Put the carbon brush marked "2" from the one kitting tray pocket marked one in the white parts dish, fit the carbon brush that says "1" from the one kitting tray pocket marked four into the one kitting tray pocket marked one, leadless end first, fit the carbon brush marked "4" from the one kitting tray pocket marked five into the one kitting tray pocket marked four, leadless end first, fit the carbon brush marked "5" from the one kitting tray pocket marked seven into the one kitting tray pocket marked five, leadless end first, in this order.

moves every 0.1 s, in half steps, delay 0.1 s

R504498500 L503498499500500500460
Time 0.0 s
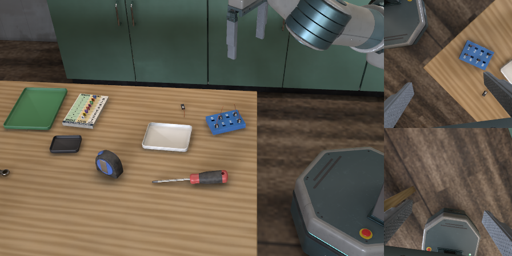C541 R536679640500600500566500575128e615624672 L534674536500600500434500425128e559609454

L503500499502504501460
L502504497503510499460
L503508495505520498460
L500514491508530498460
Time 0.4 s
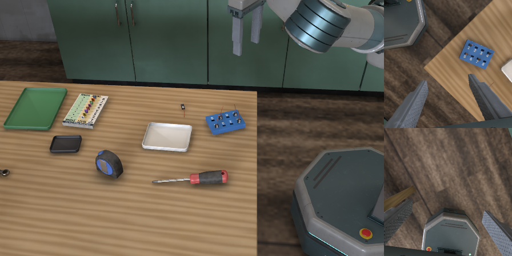C541 R536679641500600500566500575128e615624672 L534675535501600501431502428047e558611453

L502516488513538498477
L501520487513544498500
L502522485513546498500
L502522485513548498500e488592477
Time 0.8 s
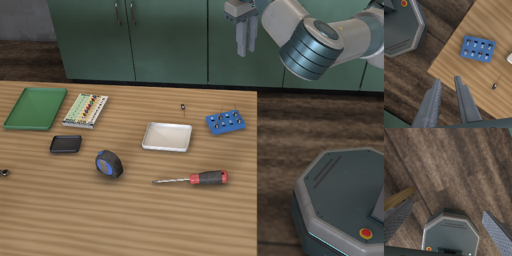C541 R536679640500600500566500575128e615624672 L534678533503600508416507446024e556627448

L502522485513548498500e499572477
L502522485513548498500e514542476
L503522483513548498500
L503522483513548498500
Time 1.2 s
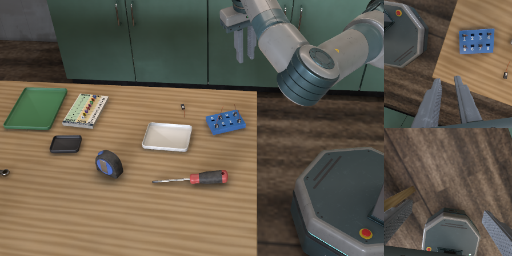C541 R536679640500600500566500575128e615623672 L534682531508599515405512471024e557636444

L501520482514548496500
L501522482515548497500
L501522482515548497500
L501520482514548499500
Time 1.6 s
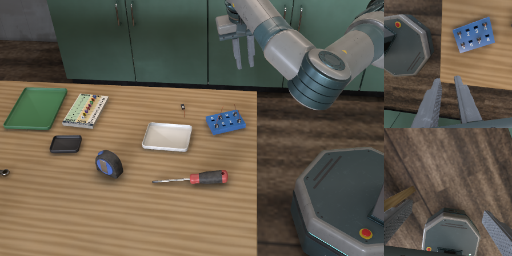C541 R536679640500600500566500575128e615624672 L533686528515597520401515499024e562635440

L502520480514548499500
L501520482514548499500
L502522480513548498500
L502522480513548498500
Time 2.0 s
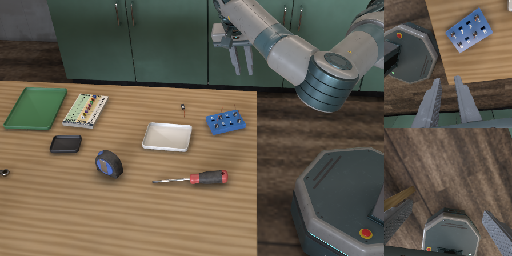C541 R536679640500600500566500575128e615624672 L533690525522595523405515527024e564636439

L502522480513548498500
L499522481515548497500
L501522482515548497500
L500522479515548497500
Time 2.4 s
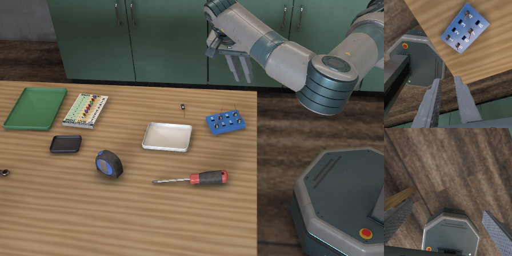C541 R536679640500600500566500575128e615624672 L533694522530592523416514553024e564637438

L500522479513548498500
L500524479513548498500
L500524479513548498500
L500528479513548498500
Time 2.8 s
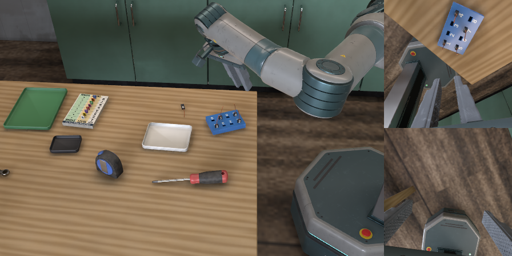C541 R536679640500600500566500575128e615624672 L532698519538590521434510574024e562640439

L500530479515548497500
L498532478515548497500
L498538478513546498500
L498546478513544498500
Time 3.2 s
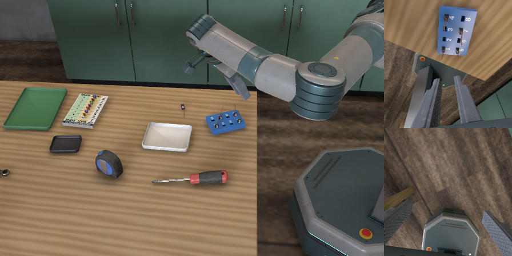C541 R536679640500600500566500575128e615624672 L532703515545588518456504590024e560642441

L500558484510536499500
L501570489507524499500
L503570495
L503562499
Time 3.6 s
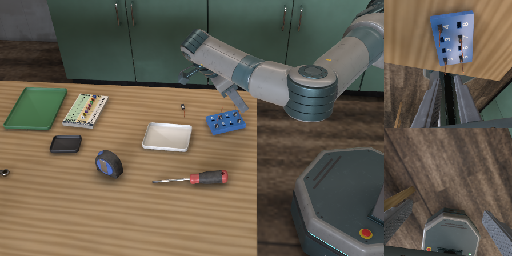C541 R536679640500600500566500575128e615623672 L531714513548586514471500596024e557645442

L503544499
hold
hold
hold
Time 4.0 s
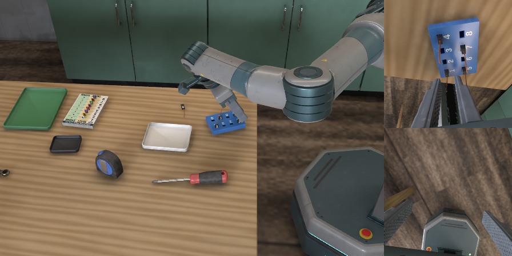C541 R536679640500600500566500575128e615623672 L531720513548587514472500596024e557645442

hold
L502498501
hold
L503496502
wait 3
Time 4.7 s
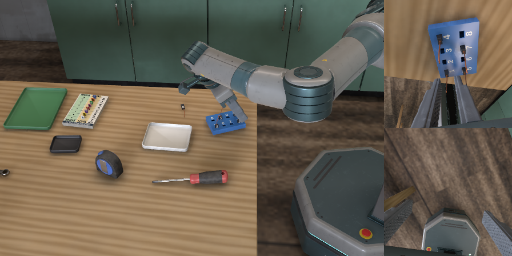C541 R536679640500600500566500575128e615623672 L531720513548587514472500596024e557645442

hold
L502504501
L502512501
L503516499
L503516499
L503510499
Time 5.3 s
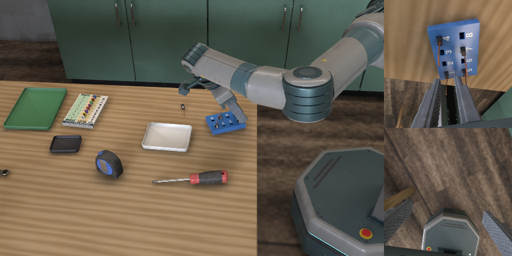C541 R536679640500600500566500575128e615623672 L531722513548587514472500596024e556646443

hold
hold
hold
L502498501500500500476
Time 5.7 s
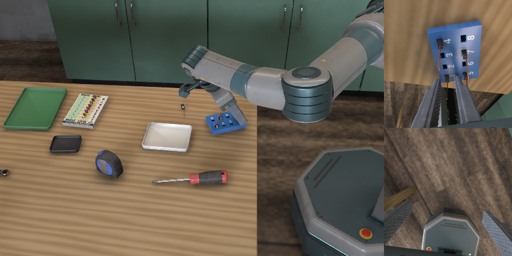C541 R536679640500600500566500575128e615623672 L531723513548587514472500596024e556646443

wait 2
L503498499
hold
L503494499
L503490499
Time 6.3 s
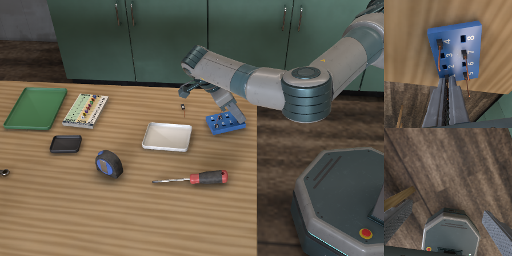C541 R536679640500600500566500575128e615623672 L531723513548587514472500596005e556646443

L503482499
L502478501
L502470501
L502462501
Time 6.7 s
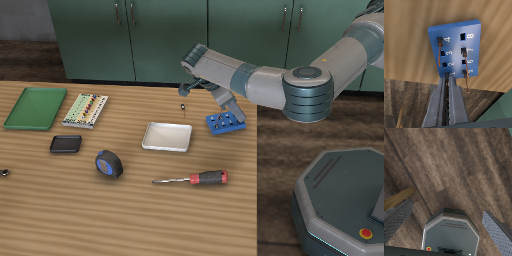C541 R536679640500600500566500575128e615623672 L531721513548587514472500596005e557645442

L502444501
L497428498
L465424492
L431430484
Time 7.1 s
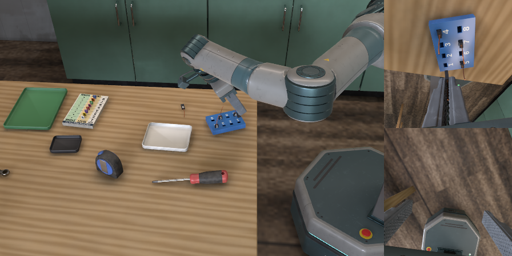C541 R536679640500600500566500575128e615623672 L531712513548587514472500596005e557645442

L396454476
L382476473
L407492478
L440496485
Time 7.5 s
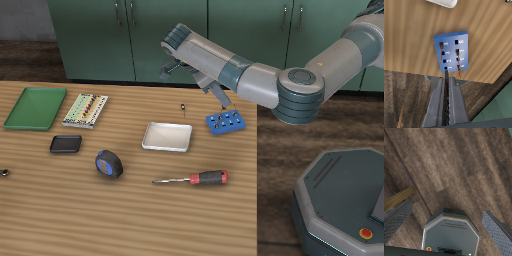C541 R536679640500600500566500575128e615624672 L514704509548586515471499596005e549653448

L468498491
L480498495
L482498495
L481498496
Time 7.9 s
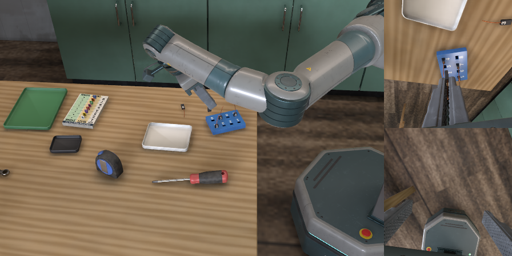C541 R536679640500600500566500575128e615623673 L507704508548587514472500596005e546655451

L482498495
L484500496
Re495504493 L484500496e484508516
L484498496e484506516
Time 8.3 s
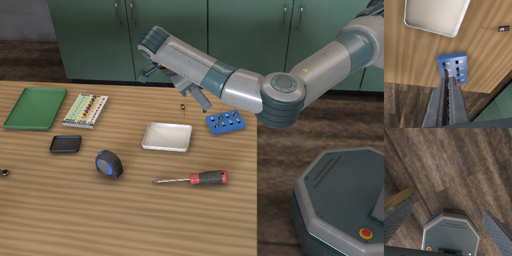C541 R536679640500600500566500575128e615623672 L505705507548586514472500596005e544657453

Re495502493 L481496496e483498518
L481498496e483498518
Re497502494 L481498496e483492518
L480498495e483492518
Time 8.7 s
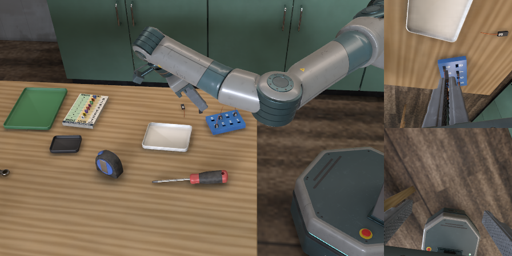C541 R536679640500600500566500575128e615623672 L501705506548586514472500596005e542657455

Re496504495 L470496492e480486523
L457496490e472482535
Re496502495 L448498487e466476541
L442498486e464474548
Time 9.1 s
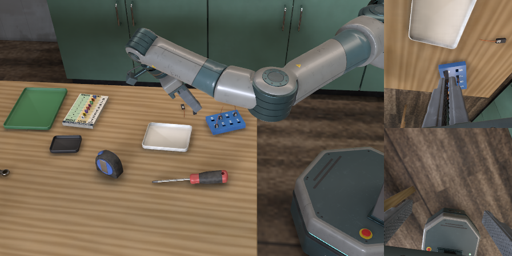C541 R536679640500600500566500575128e615623673 L496705505548586515472500596005e539654459

L434504484e460474555
L419516480
L421536481
L440560485
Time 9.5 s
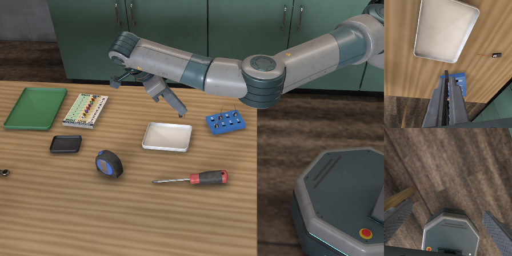C541 R536679640500600500566500575128e615623672 L484706502549586515471499596005e532651469

L465572489
L485570494
L497552498
L503530499499500502500
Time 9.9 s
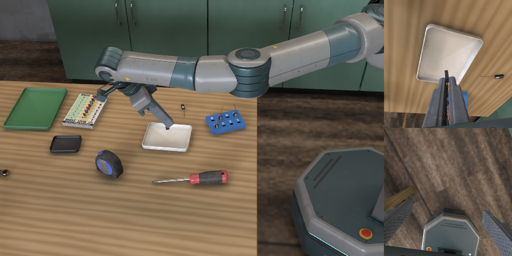C541 R536679640500600500566500575128e615623672 L477717501549586514472500596005e529654474

hold
hold
hold
hold
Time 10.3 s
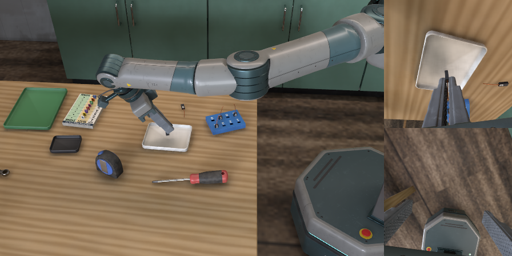C541 R536679640500600500566500575128e615623673 L477720501548587514472500596005e529654474

hold
hold
L504496500
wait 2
L504498500
L504502500
L504508500
L503510499
L503512499
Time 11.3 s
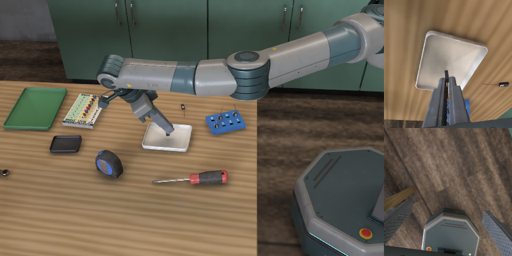C541 R536679640500600500566500575128e615623672 L478721501548587514472500596005e529655473

L503510499
L503506502
L503502502
hold
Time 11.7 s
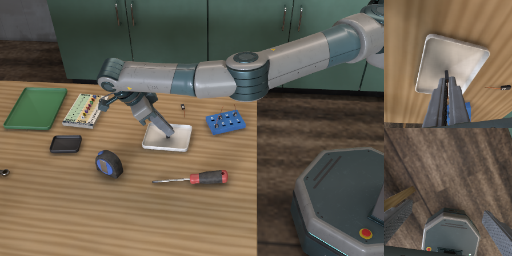C541 R536679640500600500566500575128e615623672 L478723500548587514472500596005e529655474

hold
hold
L503498499500500500519
hold
hold
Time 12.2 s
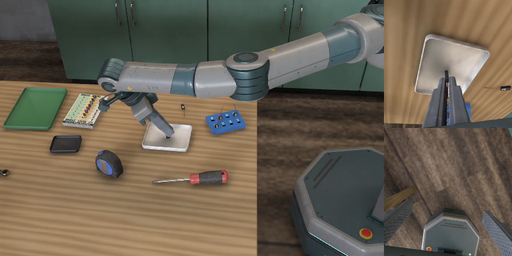C541 R536679640500600500566500575128e615623672 L478723501548587514472500596021e529655474

hold
L504496500
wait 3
L503480499
L504462500
L504430500
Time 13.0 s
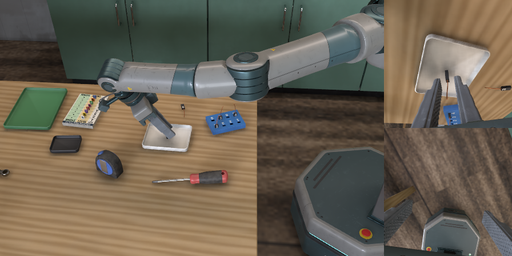C541 R536679640500600500566500575128e615623672 L478722500548586514472500596024e529655473

L512410502
L539408508e521474471
L572420515e539484442
L604446519e556500419
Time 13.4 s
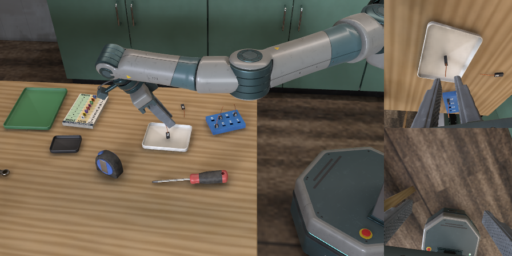C541 R536679640500600500566500575128e615623672 L480709501548587514472500596024e532651468

L623470523
L630490525
L629502524
L618518522
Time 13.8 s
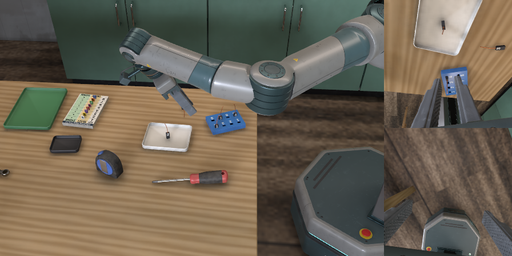C541 R536679640500600500566500575128e615623672 L499704505547587513472500596024e543655454

L599536519
L567556515
L537568507
L517566503
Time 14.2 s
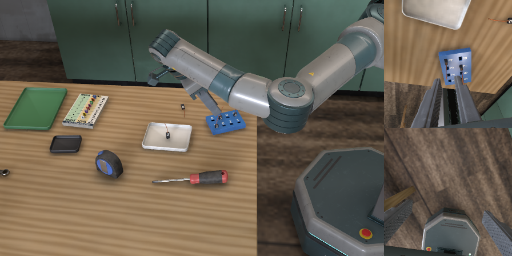C541 R536679640500600500566500575128e615623672 L513711507548587513472501596024e550658447

L507554499
L504532500
hold
L502504501
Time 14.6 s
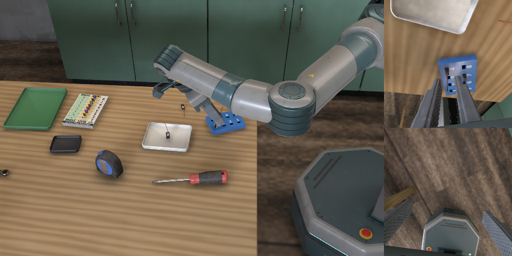C541 R536679640500600500566500575128e615623672 L514719508548586514472500596024e550659447

hold
hold
hold
hold
L504504500
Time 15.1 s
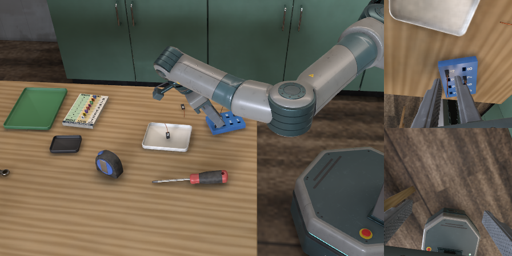C541 R536679640500600500566500575128e615623672 L514720508548586514472500596024e550659447

L504510500
L503514499
L503514499
L502510501
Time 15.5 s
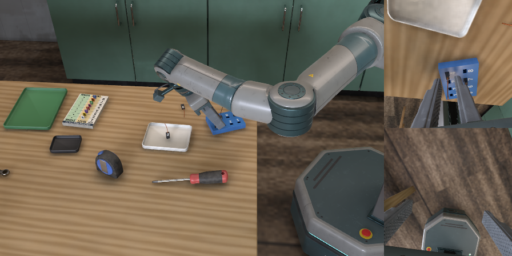C541 R536679640500600500566500575128e615623672 L514722507548586514472500596024e550659447

L502504501
hold
hold
L503498499500500500476
hold
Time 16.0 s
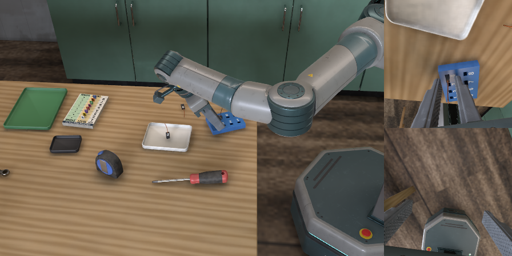C541 R536679640500600500566500575128e615623672 L514723508548586514472500596023e550659447

hold
hold
L502496501
L502492501
L502488501
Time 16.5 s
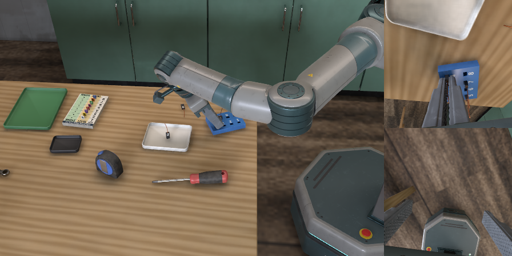C541 R536679640500600500566500575128e615623672 L514723508548586514472500596005e550659447

L502482501
L504478500
L504470500
L508464502
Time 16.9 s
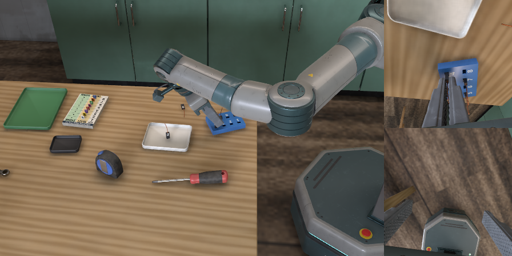C541 R536679640500600500566500575128e615623672 L514720508548586514472500596005e550659447

L527464508
L553472516
L583484523e532514475
L597496527e537520470
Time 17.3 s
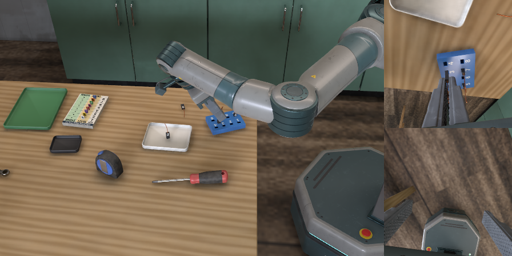C541 R536679640500600500566500575128e615623672 L519716509548587514472500596005e553659445

L583512523
L556524515
L528522507
L512514502
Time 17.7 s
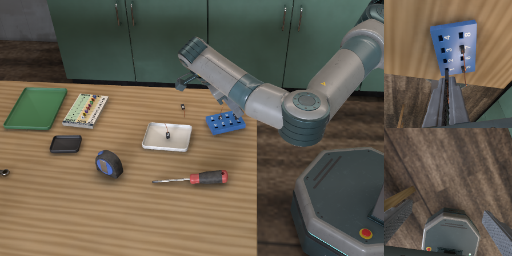C541 R536679640500600500566500575128e615623672 L531718513548587514472501596005e557662441

hold
hold
hold
hold
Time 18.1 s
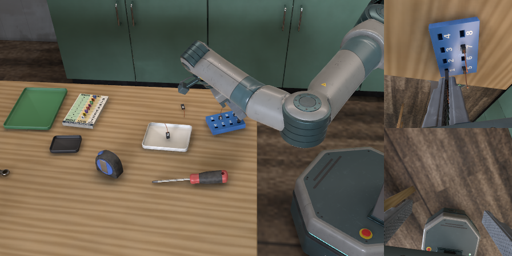C541 R536679640500600500566500575128e615623672 L531719513548586514472500596005e557662441

hold
L502502501
hold
L503504499
L503502499
L503502499
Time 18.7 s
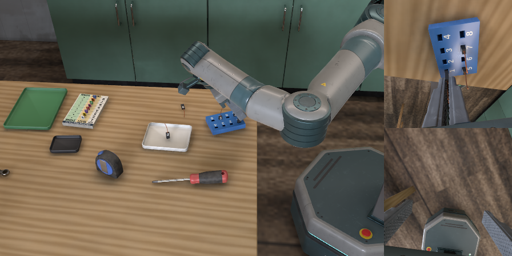C541 R536679640500600500566500575128e615623672 L531720513549586514472500596005e557662441

L502502501
L502502501
L502504501
L503508499
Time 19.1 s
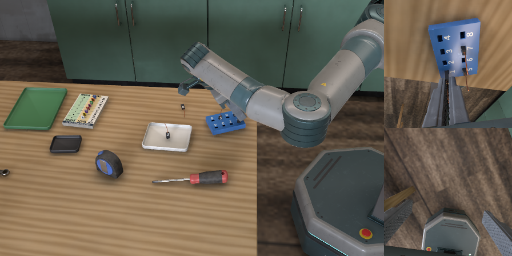C541 R536679640500600500566500575128e615623672 L531721513549586514472500596005e557662441

L503510499
L503510499
L503508499
hold
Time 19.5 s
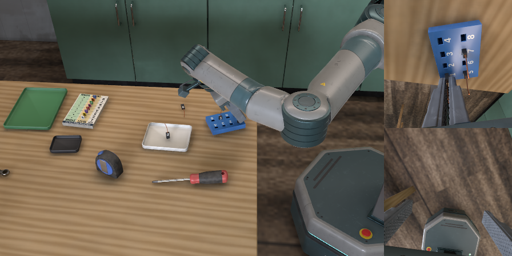C541 R536679640500600500566500575128e615623672 L531722513548586514472500596005e557662441

hold
hold
hold
L503498502502500501519
hold
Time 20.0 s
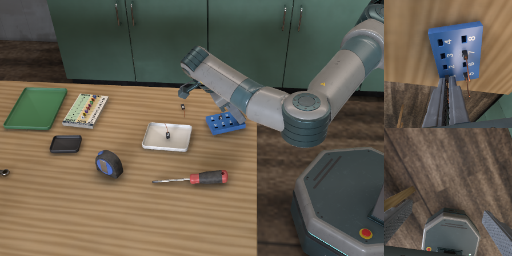C541 R536679640500600500566500575128e615623672 L531723513548586514472500596005e557662441

hold
hold
L503498499
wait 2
L502480501
L502460501
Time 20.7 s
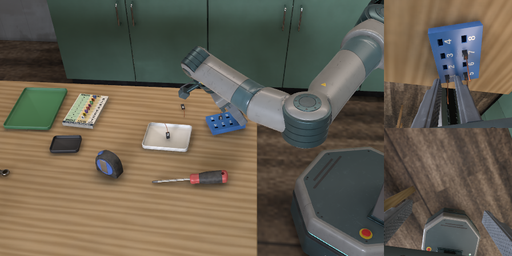C541 R536679640500600500566500575128e615623672 L531723513548586515472500596024e558662441

L502428501
L501410507
L494426531
L489460553
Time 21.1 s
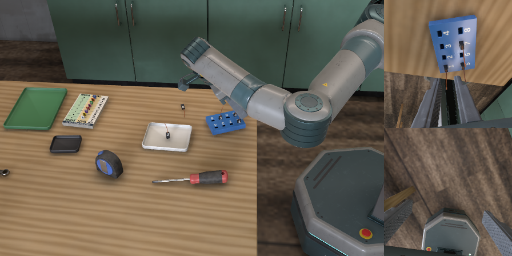C541 R536679640500600500566500575128e615623672 L531712513548587515472499596024e556661442

L488510550
L492546535
L498562512
L501560503499500502500
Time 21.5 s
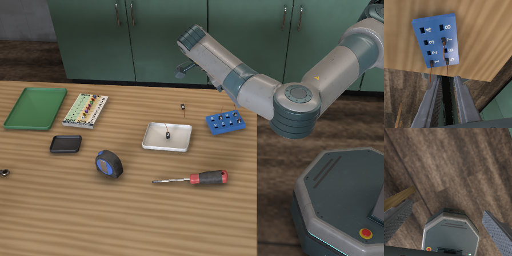C541 R536679641500600500566500575128e615623672 L529714520548586514472500596024e551659446

L503548499
L502536501
hold
L502510501
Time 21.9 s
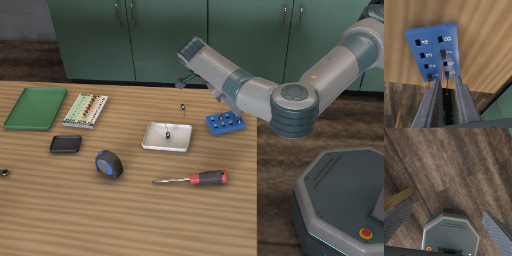C541 R536679640500600500566500575128e615623672 L529722520548587514472500596024e551659446

hold
hold
hold
L503498499500500500476
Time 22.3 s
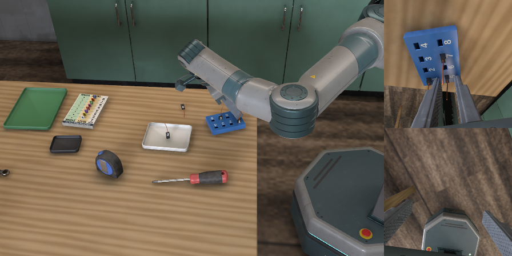C541 R536679640500600500566500575128e615623672 L529723521548587514472500596024e551659446

hold
hold
hold
hold
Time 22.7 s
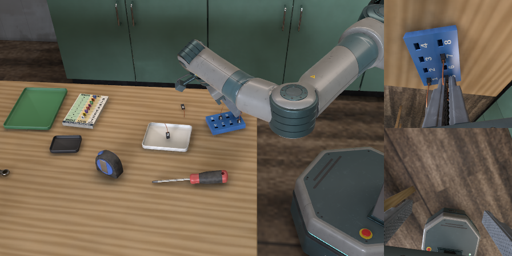C541 R536679640500600500566500575128e615623672 L529723520548587514472500596005e551659446

L502492501
L502488501
L503482502
L504478500
L504470500
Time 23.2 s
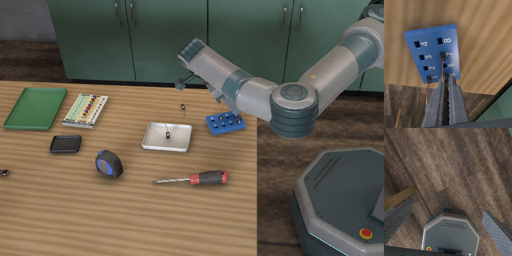C541 R536679640500600500566500575128e615623672 L529721521548587514472500596005e551659446

L503462499
L501450498
L496440495
L476444477
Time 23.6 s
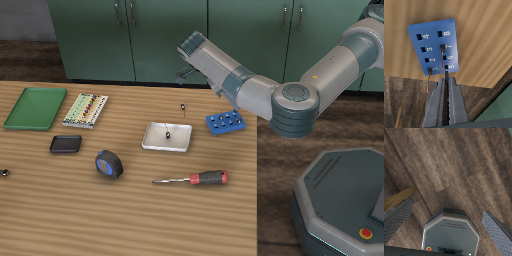C541 R536679640500600500566500575128e615623672 L529714520548587514472500596005e552659446

L451456457
L433478440
L429502435
L442528447
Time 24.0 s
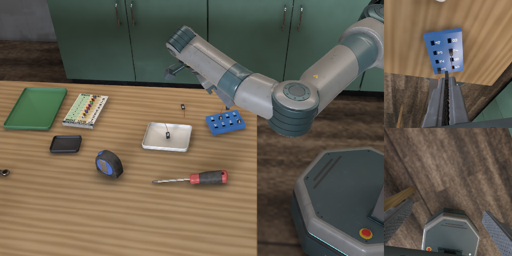C541 R536679640500600500566500575128e615623672 L519709512548586515472500596005e551658447

L462548465
L481554480
L493546492
L500530496
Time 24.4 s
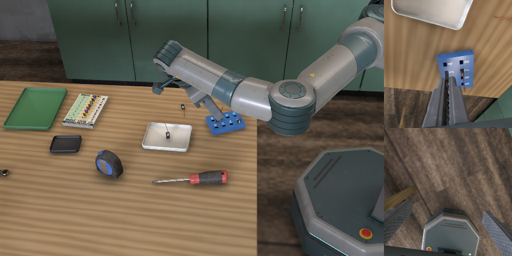C541 R536679640500600500566500575128e615623672 L514718508548586514472500596005e550658447

hold
hold
L502498501
hold
hold
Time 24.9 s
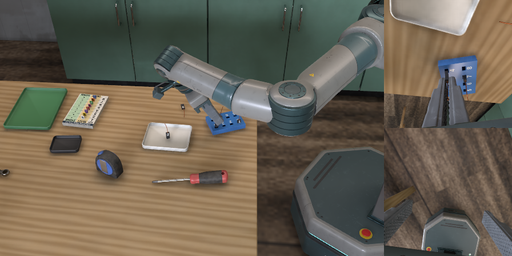C541 R536679640500600500566500575128e615623672 L514719508548587514472500596005e550658447

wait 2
L503500499
L503502499
L503504499
hold
L503502499
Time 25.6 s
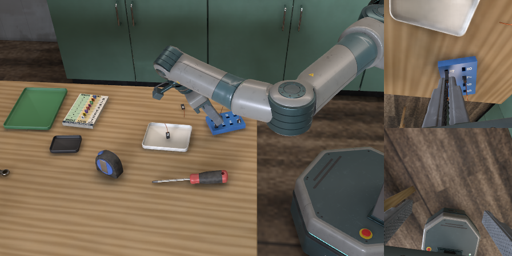C541 R536679640500600500566500575128e615623672 L514720507548587514472500596005e550658447

hold
L502502501
L502502501
L503506502
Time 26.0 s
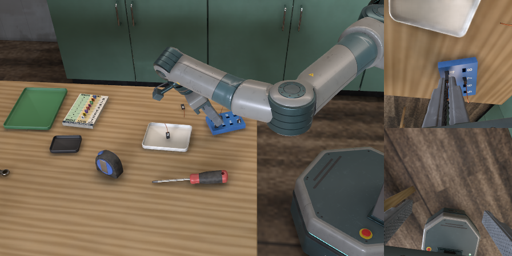C541 R536679640500600500566500575128e615623672 L514720508548587514472500596005e550658447

L504510500
L503510499
L503510499
hold
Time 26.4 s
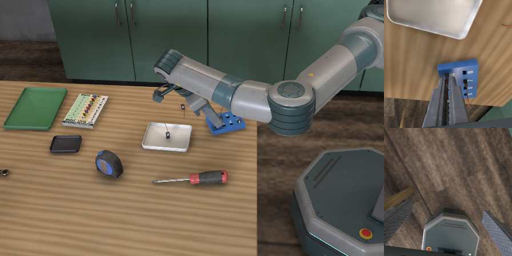C541 R536679640500600500566500575128e615623672 L514722508548587514472500596005e550658447

hold
hold
hold
L502498501500502500519
hold
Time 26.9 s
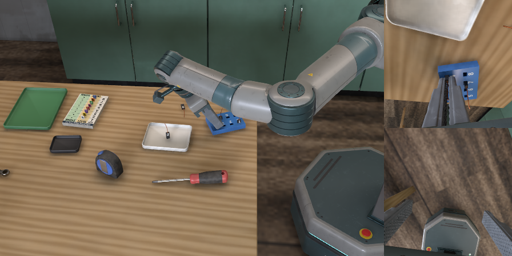C541 R536679640500600500566500575128e615623672 L514723508548587514472500596021e550658447

hold
L504498500
hold
hold
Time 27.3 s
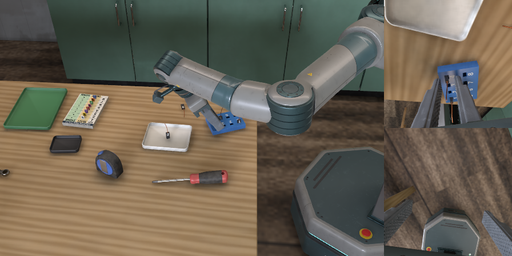C541 R536679640500600500566500575128e615623672 L514723508548587513473500596024e550658447

hold
hold
L502480501
L502460501
L503426502
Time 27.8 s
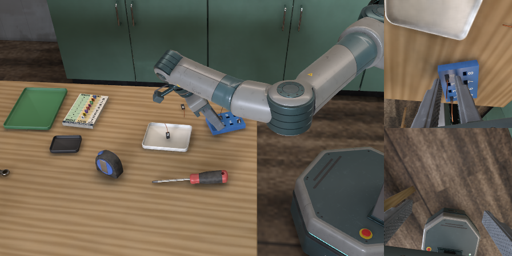C541 R536679640500600500566500575128e615623672 L514721508548587513473500596024e550658447

L507406508
L516422537
L525458562500500500500
L525508562
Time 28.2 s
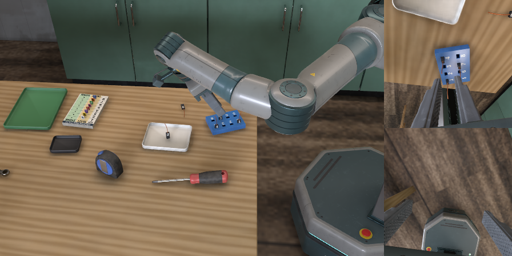C541 R536679640500600500566500575128e615623672 L516709512548587514473500596024e549657448

L518546542
L511564518
L504562505
L504550500
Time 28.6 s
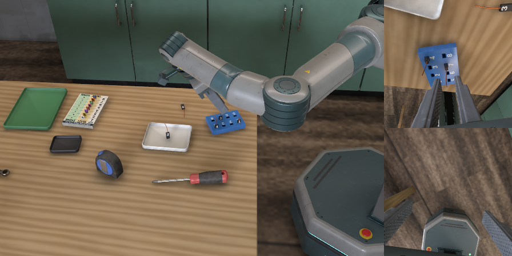C541 R536679640500600500566500575128e615623672 L517718517548587513473500596024e547658450

L502536501
L503522499
L503510499
hold
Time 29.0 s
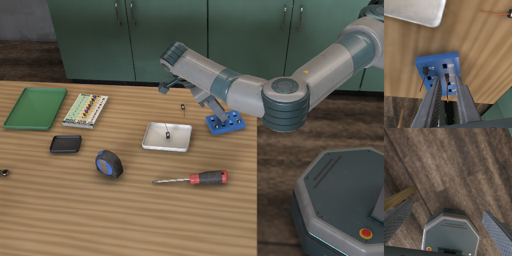C541 R536679640500600500566500575128e615623672 L517723517548586514473500596024e547658450

hold
hold
L502498501500500500476
hold
hold
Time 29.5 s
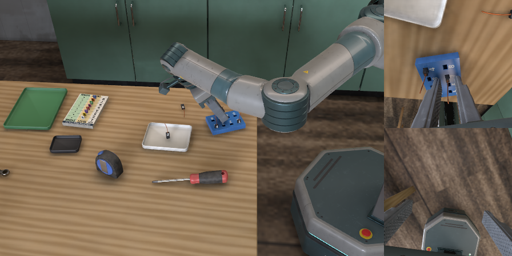C541 R536679640500600500566500575128e615623672 L517723517548587514473500596005e547658450

hold
hold
L503494499
L503488499
L503482499
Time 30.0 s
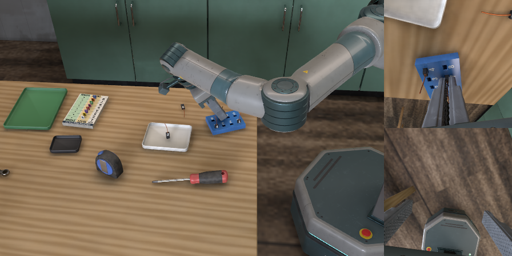C541 R536679640500600500566500575128e615623672 L517723517548586514473500596005e547658450

L502476501
L503470502
L506464501
L522464505
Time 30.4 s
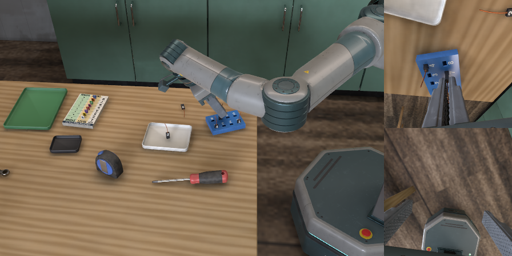C541 R536679640500600500566500575128e615623672 L517719517548587514473500596005e547658450

L540470511
L559486517
L567502519
L556516515
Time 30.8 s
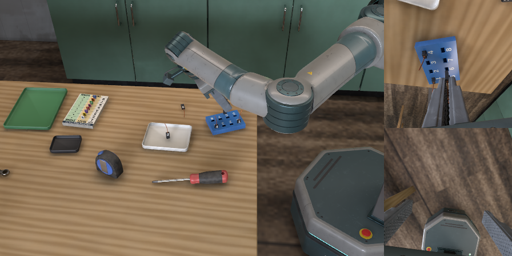C541 R536679640500600500566500575128e615623672 L523715519548587513473500596005e550658447

L536522509
L516518504
hold
hold
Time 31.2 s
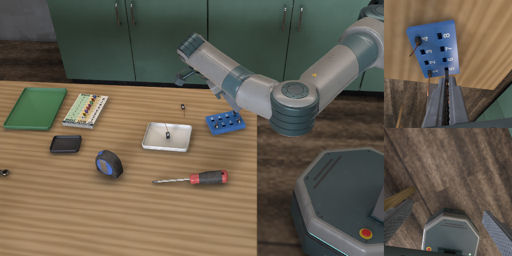C541 R536679640500600500566500575128e615623672 L529719520548586514473500596005e551658446

hold
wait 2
L503502499500498500500
L503504499
hold
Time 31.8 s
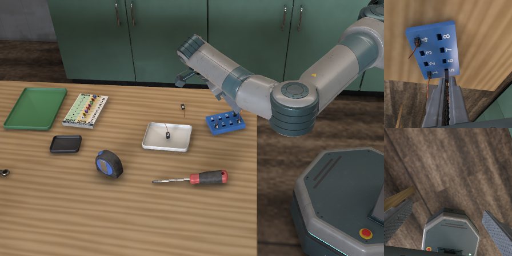C541 R536679640500600500566500575128e615623672 L529719520548586514472500596005e551658446

L502502501
hold
L502502501
L503502499
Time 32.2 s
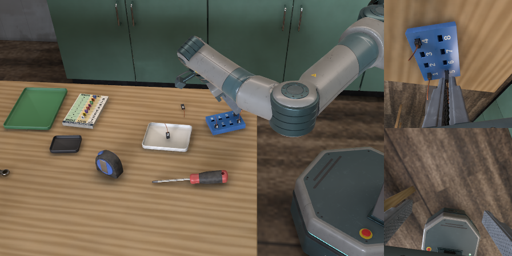C541 R536679640500600500566500575128e615623672 L529720520548586514472500596005e551658446

L503504499
L503506499
L503510499
L503512499
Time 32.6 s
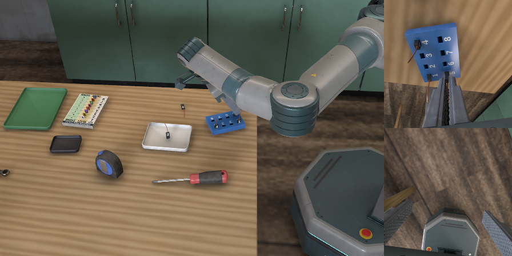C541 R536679640500600500566500575128e615623672 L529721520548586514472500596005e551658446

hold
L502504501
hold
hold
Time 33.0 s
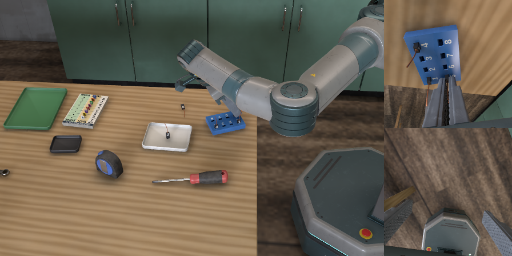C541 R536679640500600500566500575128e615623672 L529723520548586514472500596005e551658446

hold
L503498502501500503519
hold
hold
L503498499500500500500
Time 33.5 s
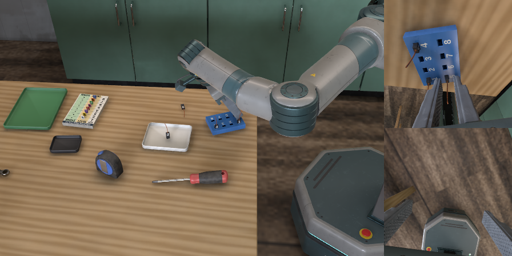C541 R536679640500600500566500575128e615623672 L529723521548587514472500596024e552658446

L503488499
L503472499
L503444499
L503414499
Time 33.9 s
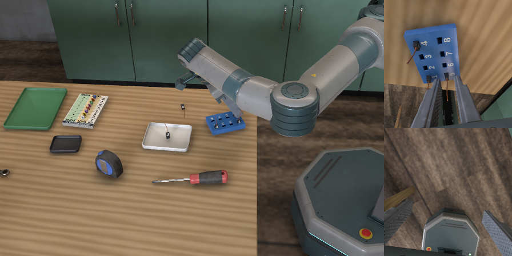C541 R536679640500600500566500575128e615623672 L529720520548587514472500596024e552658446

L497392498
L487382495
L479394493
L477416492
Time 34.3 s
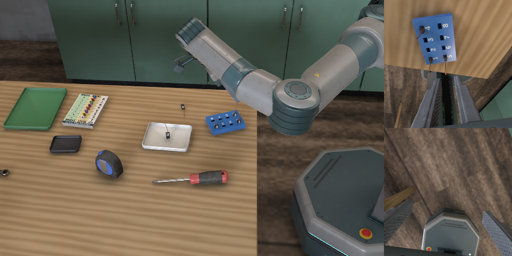C541 R536679640500600500566500575128e615623672 L527702520547587514472499596024e551657447

L481446494
L490470497
hold
hold
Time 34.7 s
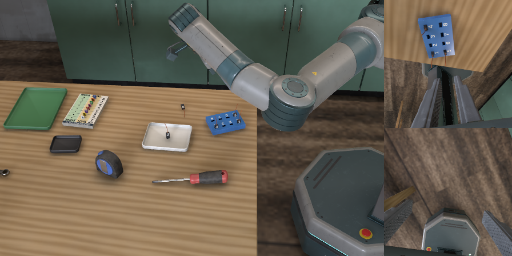C541 R536679640500600500566500575128e615623672 L524696519548587514472500596024e549656448

hold
hold
hold
hold
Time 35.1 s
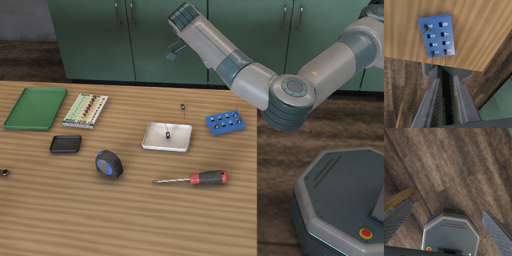C541 R536679640500600500566500575128e615623672 L524696519548587514472500596024e549656448

hold
hold
hold
hold
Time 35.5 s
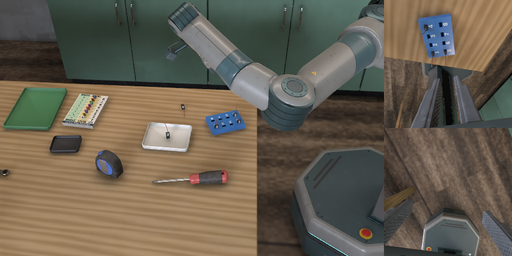C541 R536679640500600500566500575128e615623672 L524696519548587514472500596024e549656448

done
